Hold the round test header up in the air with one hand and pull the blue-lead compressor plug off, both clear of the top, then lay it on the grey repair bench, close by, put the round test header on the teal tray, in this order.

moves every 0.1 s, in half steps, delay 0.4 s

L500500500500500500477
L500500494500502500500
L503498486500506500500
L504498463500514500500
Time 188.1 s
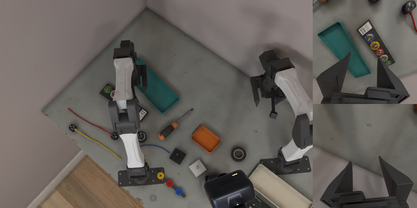C568 R576846382500600498400500495075 L440847401501600499400501495075

L509496439502524501500
L511500415502532501500
L513506398502538501500
L510516387502542501500
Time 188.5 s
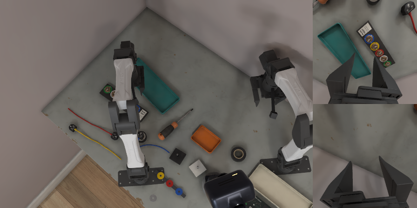C568 R576846382500600498400500495075 L441847400501600498400501497052

L508526382502544501500
L501534382502542501500
L497540389502540501500
L497538408502532501500
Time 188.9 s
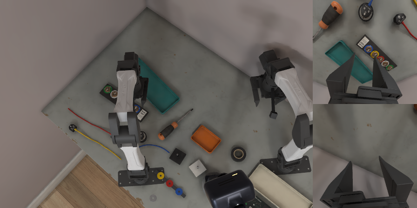C568 R576846382500600498400500495075 L443847383500600499402501519052

L497530435499522502500
L498518463499512502500
hold
L498504493502504501500
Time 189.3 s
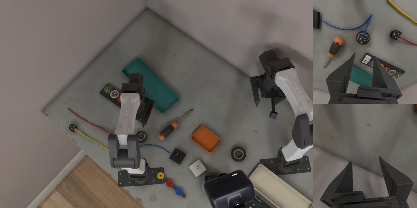C568 R576846382500600498400500495075 L443852366501600500408501539052

hold
hold
L500504500
L501510503
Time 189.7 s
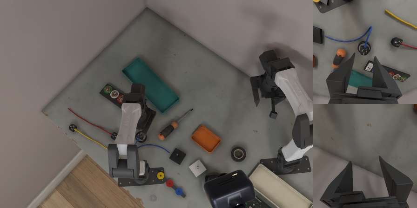C568 R576846382500600498400500495075 L443855360500600499411501545052

L501522503
L501536503501500498500
L501546503
L502548501
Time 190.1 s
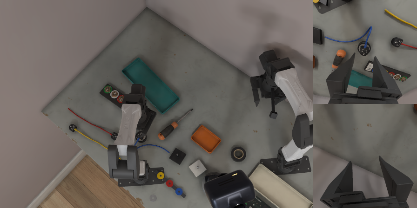C568 R576846382500600498400500495075 L443856359500600500411500545052

L501542503
L500536500
L500528500
L498520499
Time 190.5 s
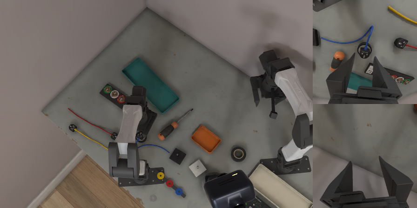C568 R576846382500600498400500495075 L443861360501600500411501546052

L500512500
hold
hold
L499504497498500499490
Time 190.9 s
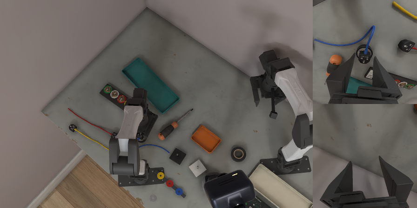C568 R576846382500600498400500495075 L443867360501600501411501546052

L499506496
L500506494499502497460
L500504494499502497460
L499504496499500497490
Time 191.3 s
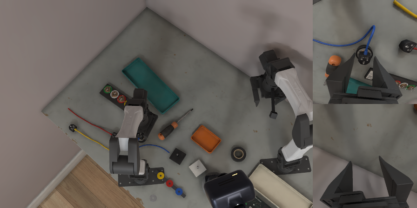C568 R576846382500600498400500495075 L443868360501600500411501546051

L499504496500500500490
L499502496500500500490
R495500502503500503500 L496494499
R487502506506500506500 L495480502498502499500
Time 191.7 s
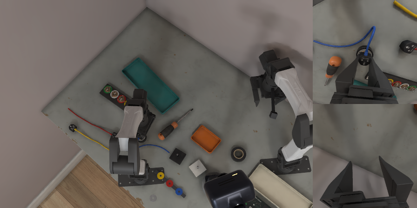C568 R576846382500600498400500495075 L443868360502600500411502547029

R471504511514498515500 L492450512503504499500
R456506516520496522500 L489420524508506496500
R442502520525494530500 L491400526518510491500
R434498524530492534500 L492390523526514488500
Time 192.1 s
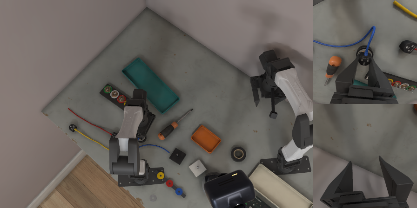C568 R576846382499600498400499495075 L443868360502600500411502546029

R431492520530492536500 L500390513531516485500
R431488516530490536500 L507390505534516482500
R434482513530488536500 L514396496536516481500
R435478509529486538500 L521402488537516479500
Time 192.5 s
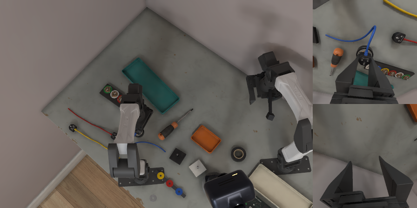C568 R569847385486599510401487492075 L441856363505600505414502550029

R437472505529484538500 L533408486538518477500
R438470501528484535500 L541414485536516475500
R439466498528482535500 L551420486535516472500
R443464495526482535500 L560426485533516471500
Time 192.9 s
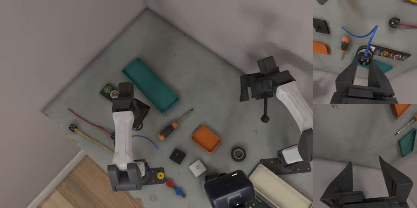C568 R556844389462589527408467480075 L443836364518595525419499559029

R444460491526480535500 L568434488530516468500
R446458485527478533500 L574440490527516465500
R450456478529476533500 L579444492524518462500
R454454473527476533500 L581444493520518460500
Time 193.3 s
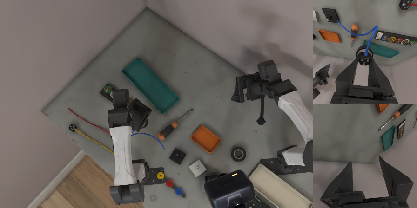C568 R547840389444575535417455467075 L450825361533586538425499566029

R458454468527474531500 L583448493517520459500
R459454465527474531500 L584452496510520459500
R463454460528472529500 L586460496506522458500
R469454455526472528500 L587466499504522459500
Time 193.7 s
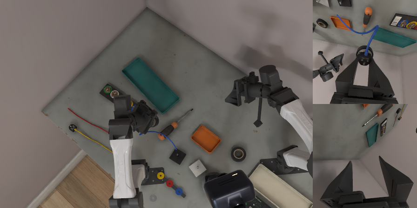C568 R538833387427557537433447449075 L462816359552572545431505572029

R473454450526472528500 L588472497502524458500
R477456445527470526500 L589472495499524460500
R481460440527470525500 L587478493498526459500
R483462439527470525500 L588482491497526461500
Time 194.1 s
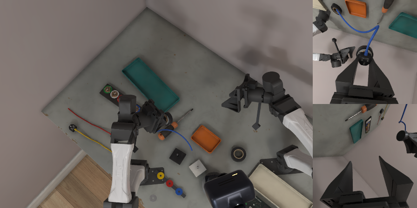C568 R532825381413537533451446431075 L475810358572556541442517579029

R488466437528468523500 L585488488497528461500
R494468432528468523500 L584488485499528461500
R497472429529468521500 L576490484503526463500
R497476429528470518500 L567490483508524465500
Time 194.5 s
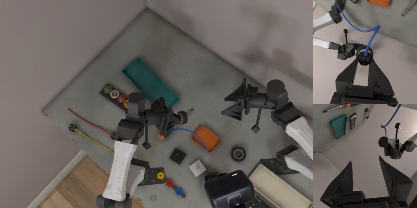C568 R528817372404518521472453416075 L489807357587540530457530585029

R492484440524474515500 L557492484512522466500
R485490452519478511500 L546490482513518469500
R483496469513486507500 L531490483511514476500
R486498480 L520488486509510482500
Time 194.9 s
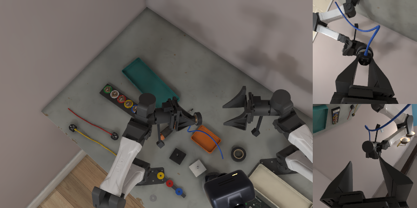C568 R527811361400503505494466406075 L503808356596521516476540589029

R491500490
hold
L504488495
hold
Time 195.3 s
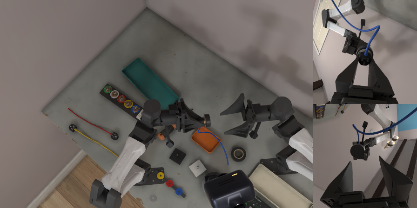C568 R525809354400497494507476403075 L510808354599506508490539592029

hold
hold
R492504504501500503500
R487508508
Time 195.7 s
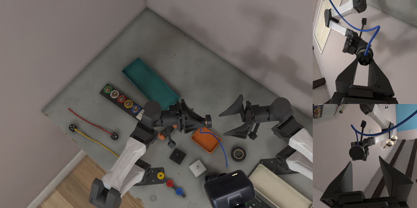C568 R524809353400497493508476403075 L511808353600504508492538592029

R474518519498502506500
R464526523495504507500
R457528521495506507500
R456522516496504505500
R459512509
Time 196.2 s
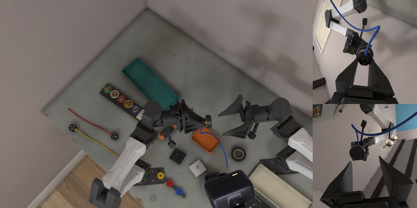C568 R522810354400496493508477403075 L511808353600504507492538592029

R463508502
R471504498497500501500
R479498499
R487494500
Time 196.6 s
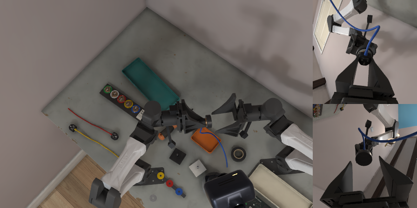C568 R516813357400492495506475403075 L511808353600504507492538592029

hold
hold
hold
R495482502501502503489
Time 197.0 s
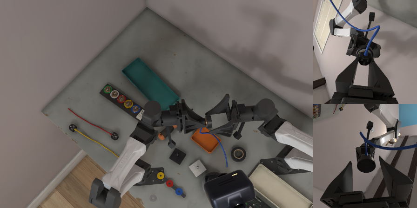C568 R511815357400492496506474404075 L511808353600504507492538592029

R493474502503502503460
R493476502503502503460
R496482501501502503490
R496482501503502503490
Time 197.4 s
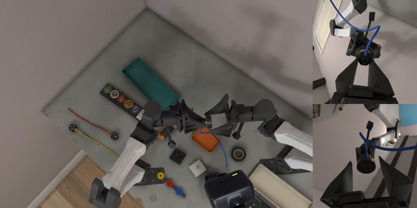C568 R511815357400492496506473404075 L511808353600504507492538592029

R497484503503502503490 L501490498
R499486504501502503500 L499490497
R502490505 L497488497
R504494506500502500500 L495486496505502498500
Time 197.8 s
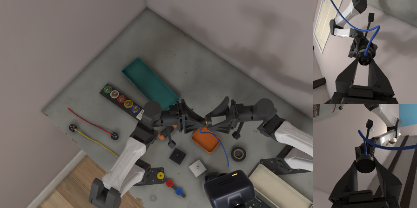C568 R511813357400492496506474404049 L511808353600504507492538592029

R507498505 L491486495
R511500506499504497500 L489484494
R514502509497504497500 L487484493505500498500
R516506508 L485482495
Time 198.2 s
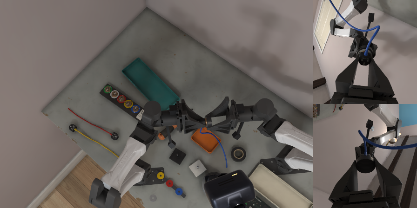C568 R511813357400492496506474404049 L511808353600504508492538592029

R518508509497506497500 L483482494
R521508512495506496500
R523510512 L481482493
R523512512
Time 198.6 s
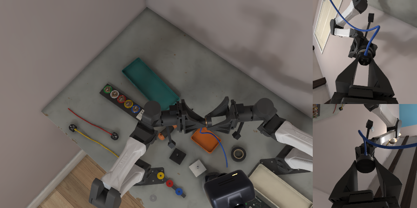C568 R511813358400493496506473404049 L510808353600504508491538592029

R523512512493506495500 L481482493
R523514512 L481482493
L481480493
hold
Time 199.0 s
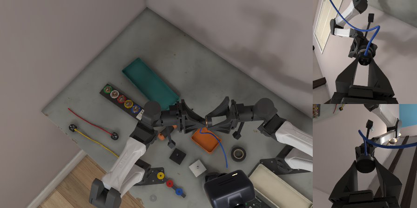C568 R511814358400493496505473404049 L510808353600504508491538592029

hold
L499498496
hold
L497498497503500499500
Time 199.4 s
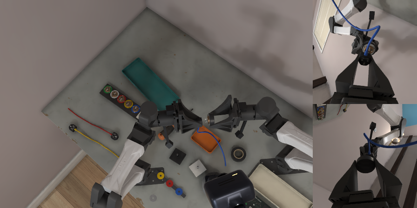C568 R514816360400495500502471404049 L508806353600503509491537593029

hold
L499498496
hold
L497500501
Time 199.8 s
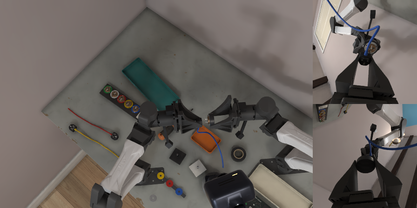C568 R514816360400496500502470405049 L508805353600503509491537593029

L495500502501500503500
L489500507503496510500
L478498514507492517500
L466494518510488525500
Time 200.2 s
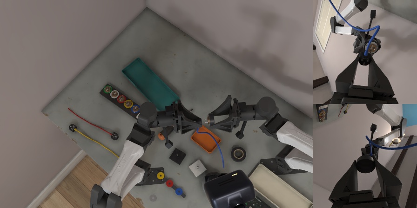C568 R514816360400496499502470405049 L508805352600502509491536593029

L453494519515486531500
L443498518515484535500
L433500517519482536500
R501490496503500503500 L425502514518480538500
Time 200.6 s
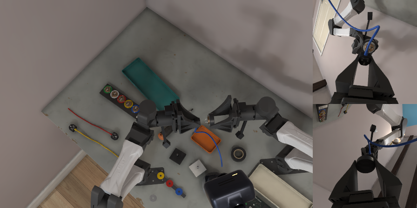C568 R514816360400496500502470405049 L505806354599511512485533593029

R501488498505500504500 L419504512518480540500
R499482502509500505500 L416508511515480541500
R495474502516500510500 L416512509515482541500
R489464507523500512500 L416516511513482543500
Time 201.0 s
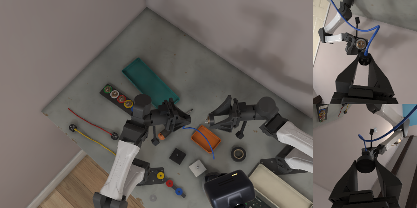C568 R514816360400496499502470405049 L496806357594527522472521594029

R487456508530500517500 L416520511510484544500
R484454509532500518500 L415524512506484544500
R484450509532502518500 L414530510501486545500
R485448507534502518500 L413538512495488545500
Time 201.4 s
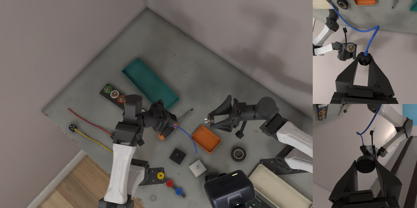C568 R513815360400494499502473404049 L482809359581546535458504591029

R485448507534502518500 L413546512491490543500
R485448507533502520500 L417552513485490541500
R487448508531502520500 L421558514482492540500
R489448507531502520500 L426572516475492540500
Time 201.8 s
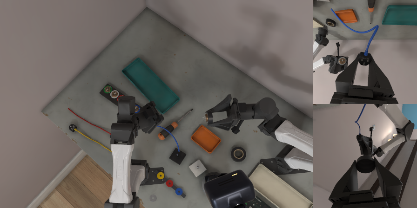C568 R511811361401488498504488401049 L467813361563564543451490586029

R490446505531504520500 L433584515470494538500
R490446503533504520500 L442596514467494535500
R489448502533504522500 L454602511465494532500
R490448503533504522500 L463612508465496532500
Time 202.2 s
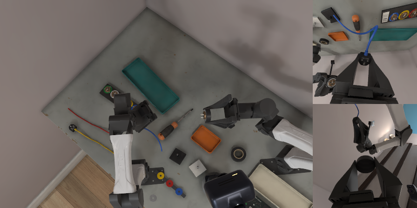C568 R509804362402479495504506400049 L452824363540583539449485585029

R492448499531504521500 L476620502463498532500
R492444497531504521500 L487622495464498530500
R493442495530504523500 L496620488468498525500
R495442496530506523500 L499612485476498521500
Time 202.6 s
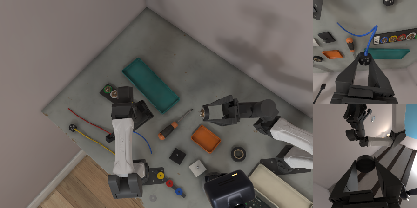C568 R507799362404472493501521402049 L443841366521595521449492586029

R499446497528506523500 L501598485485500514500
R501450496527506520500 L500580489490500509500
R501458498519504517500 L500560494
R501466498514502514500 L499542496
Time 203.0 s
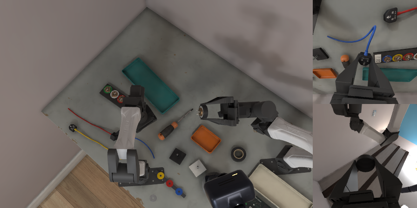C568 R505794362407465490498533406049 L442859365507600505448500586029

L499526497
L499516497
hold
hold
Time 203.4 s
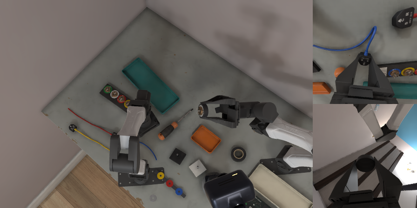C568 R505789362410459487493543410049 L442872364502600500448501586029

L500500500500500500500
hold
hold
hold
L500500500500500500521
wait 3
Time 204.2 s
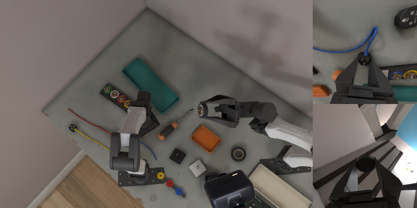C568 R505789362410459487493544410049 L442874364502600500448501586029

hold
L500494500
L501480498
L500454500
L502430505503498499510
L515418512505496493500
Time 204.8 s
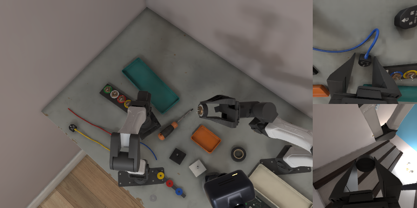C568 R505789362410459487493544410049 L442874364502600500448501585050

L529418514509490486515
L548428521512484477500
L562434528515480469500
L570438531515478465500
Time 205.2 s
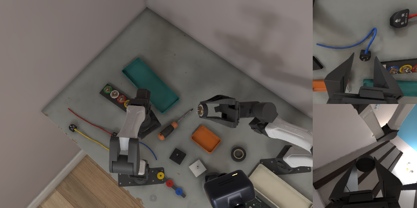C568 R505789362410459487493544410049 L442866364503600500448502585060

L574434530515478463500
L575426527514480460500
L577418523513482458500
L579412517512484455500
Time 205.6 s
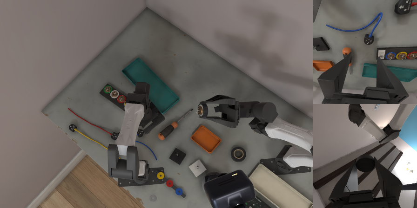C568 R505789362410459487493544410049 L451853369518598509439504579072

L579406511510486455500
L577400504505488455500
L575396497503490455500
L572392487501492454500
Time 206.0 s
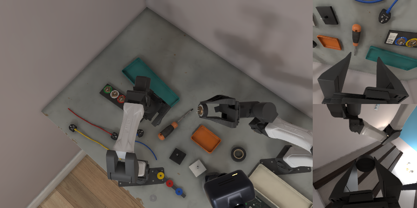C568 R505789362410459487493544410049 L463842373536591518433512573072

L570388476500496451500
L567384466498498453500
L563380461498502453500
L557376452495506454500
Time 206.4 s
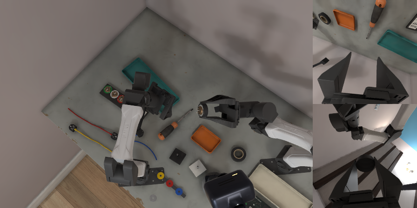C568 R505788362410459487493544410049 L477824373560576525434530569072

L551378446494508456500
L545380439491512459500
L542390436492512463500
L538410441494512470500
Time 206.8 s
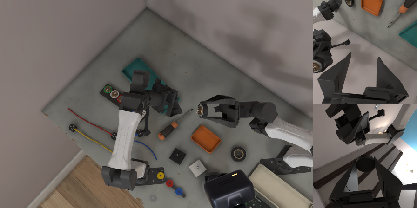C568 R505788362410459487493544410049 L487807369576559525442545568072

L532436450495510477500
L526462469496508486500
L518480485
L511490493
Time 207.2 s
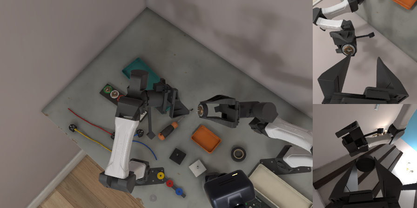C568 R505788362410459487493544410049 L495786358590539517461561569072

L506494496
hold
hold
L504500499
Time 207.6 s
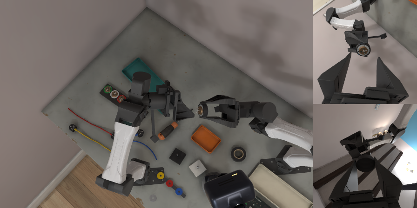C568 R505788362410459487493544410049 L499782355593534513467565568072

L512502502
L524506504501498503500
L534510506501498504500
L540514506
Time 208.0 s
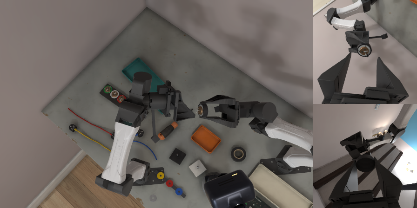C568 R505788362410459487493544410049 L499781354593534513467565568072

L542516506
L538516507499500502500
L533514508
L525510507
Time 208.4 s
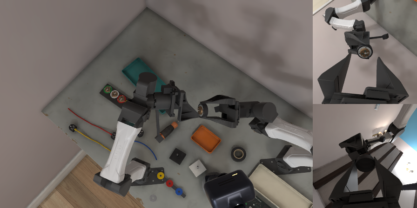C568 R505788362410459487493544410049 L504782355593535514466564569072

L518506504
L510504501
hold
hold
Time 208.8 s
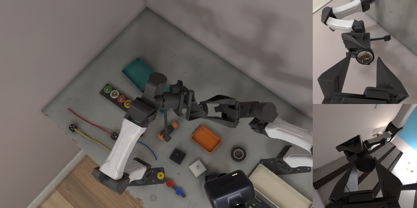C568 R505788362410459487493544410049 L509784356592536514465564569072

hold
L501506503499498502490
L501506503498498499460
L499506504498498499460
L500502500500498500460
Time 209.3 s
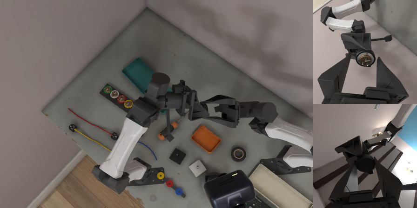C568 R505788362410459487493544410049 L510785356592536514465564569072

L502502501500500500490
L499502502500498500490
L500502500500500500490
hold
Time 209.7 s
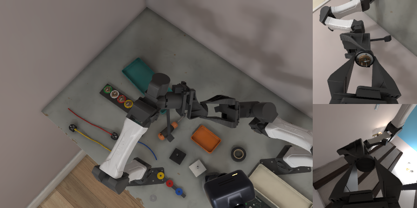C568 R505789362410459487493544410049 L510785356592536514465564568049

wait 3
R504478499508504507526
hold
R503480499506502506500
hold
R504488499 L497500501
R510496501 L492498499
R522500499 L482494498500500500500
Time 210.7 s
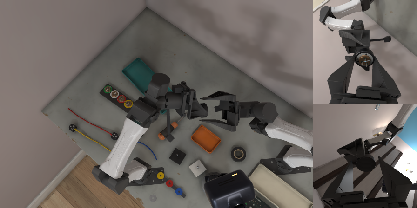C568 R505788362410459487492545411075 L510785356592536514465564568049

R538504501501502498500 L466486499500498500500
R550500503500506494500 L460490511501496503500
R558488499498508487500 L463502532504494508500
R559480495498510482500 L476526557503490516500
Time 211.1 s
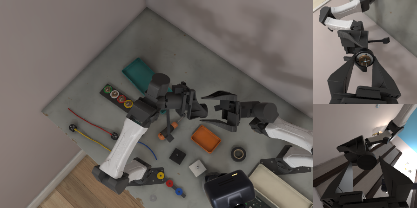C568 R505787362411457487491546412075 L510786356592537514464564568049

R558476493497512480500 L487550580500488523500
R556472492497512478500 L488568593498486529500
R555470490497512478500 L485578597498486531500
R548472489498510482500 L479584595497486533500
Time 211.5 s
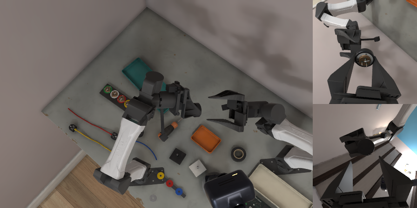C568 R514786362408461490490547412075 L503787360589542517458563566049

R536480489498508489500 L476586591496488535500
R524488492 L471590587496490537500
R513492494499502496500 L465594581495492538500
L459598575492494540500
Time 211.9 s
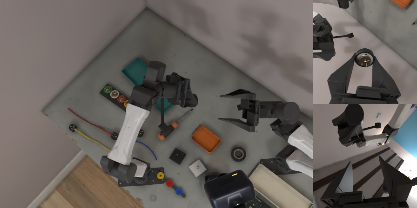C568 R522782361404471496489546412075 L501798373580555522444556561049

R503494499 L456598569492496540500
L453598566490498541500
L447598560490500541500
L443598552488502540500
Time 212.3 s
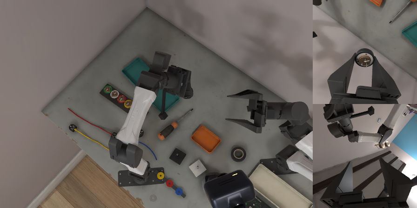C568 R527780360403477500489545412075 L496815387564573525429544555049

L439598542486506540500
L437596535485508541500
L436590531484508539500
L438586525484508539500
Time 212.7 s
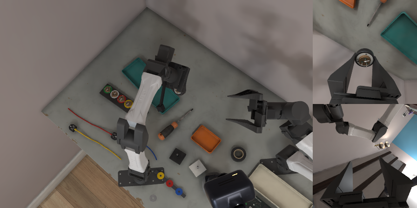C568 R527780360403477500489545412075 L488832398544588520419529551049

L440580521483510536500
L449566514485510531500
L459544507488508521500
L476522502
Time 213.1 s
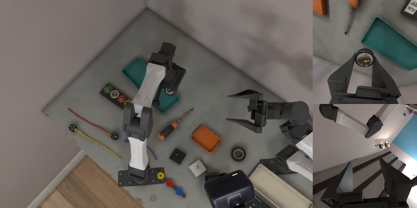C568 R527780360403477500489545412075 L477851405519598509416511553049

L487506502496502505500
hold
hold
L497500501
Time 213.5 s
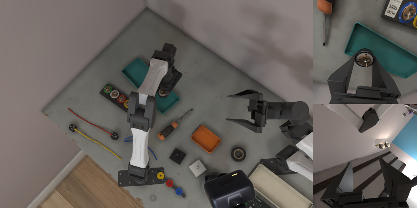C568 R527780360403477500489545412075 L469862407504600501418502556049

L497502501
L496508501
L496516501
L498532499
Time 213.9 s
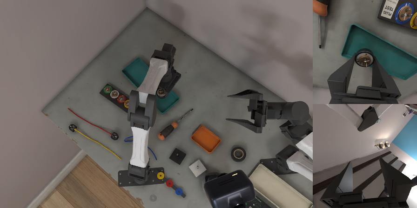C568 R527780360403477500489545412075 L468863407502600500418502557049

L498542499
L496542501
L496536501
L498528499
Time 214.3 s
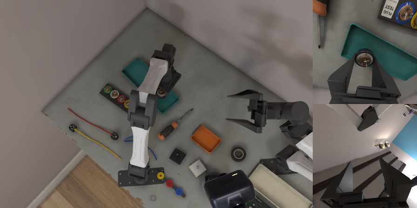C568 R527780360403477500489545412075 L468864407502600500418502557049

L498520499
L498514499
hold
L496508499
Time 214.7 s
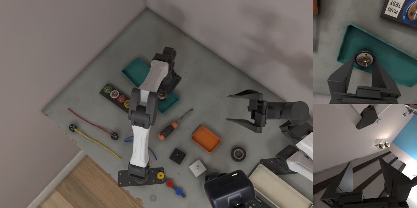C568 R527780360403477500489545412075 L468871407502600499418502557049

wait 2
L499504497499500502517
L499502497
L496502499
L496502499
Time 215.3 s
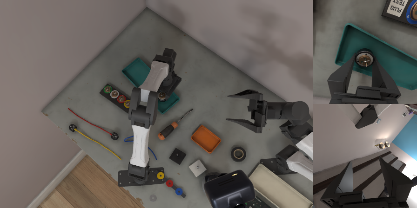C568 R527780360403477500489545412075 L468873407502600500418502557049

L498498499
L498488499
L501472498
L501452498
L496434494
L492420487
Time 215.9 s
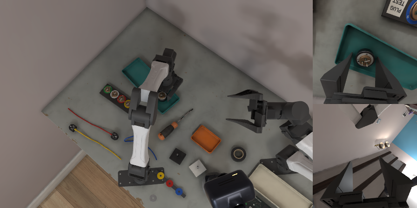C568 R527780360403477500489545412075 L468873407502600499418502557066

L490414475
L491416465
L490432467
L490452475
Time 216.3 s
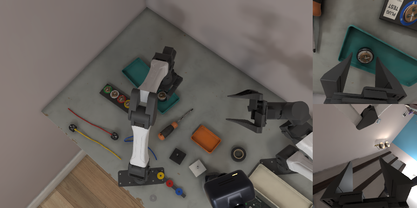C568 R527780360403477500489545412075 L468867406501600498418502557066

hold
hold
hold
hold
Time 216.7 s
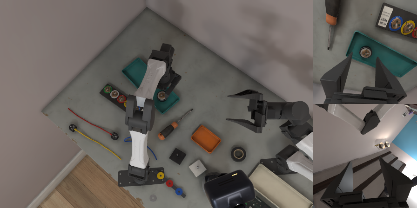C568 R527780360403477500489545412075 L466853401501600499418502557066

hold
hold
hold
hold
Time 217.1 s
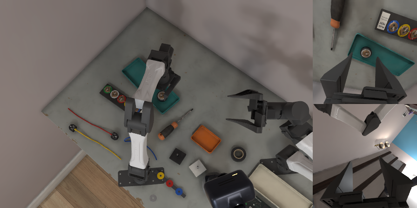C568 R527780360403477500489545412075 L466851400501600499418502557066

hold
hold
hold
hold
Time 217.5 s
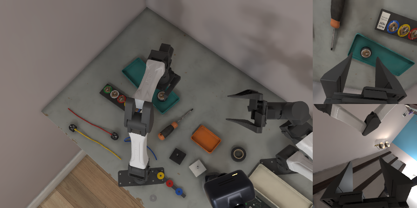C568 R527780360403477500489545412075 L466851400501600499418502557066

hold
hold
hold
hold
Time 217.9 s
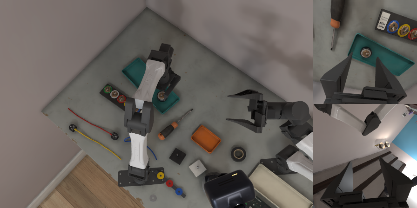C568 R527780360403477500489545412075 L466851400501600499418502557066

done
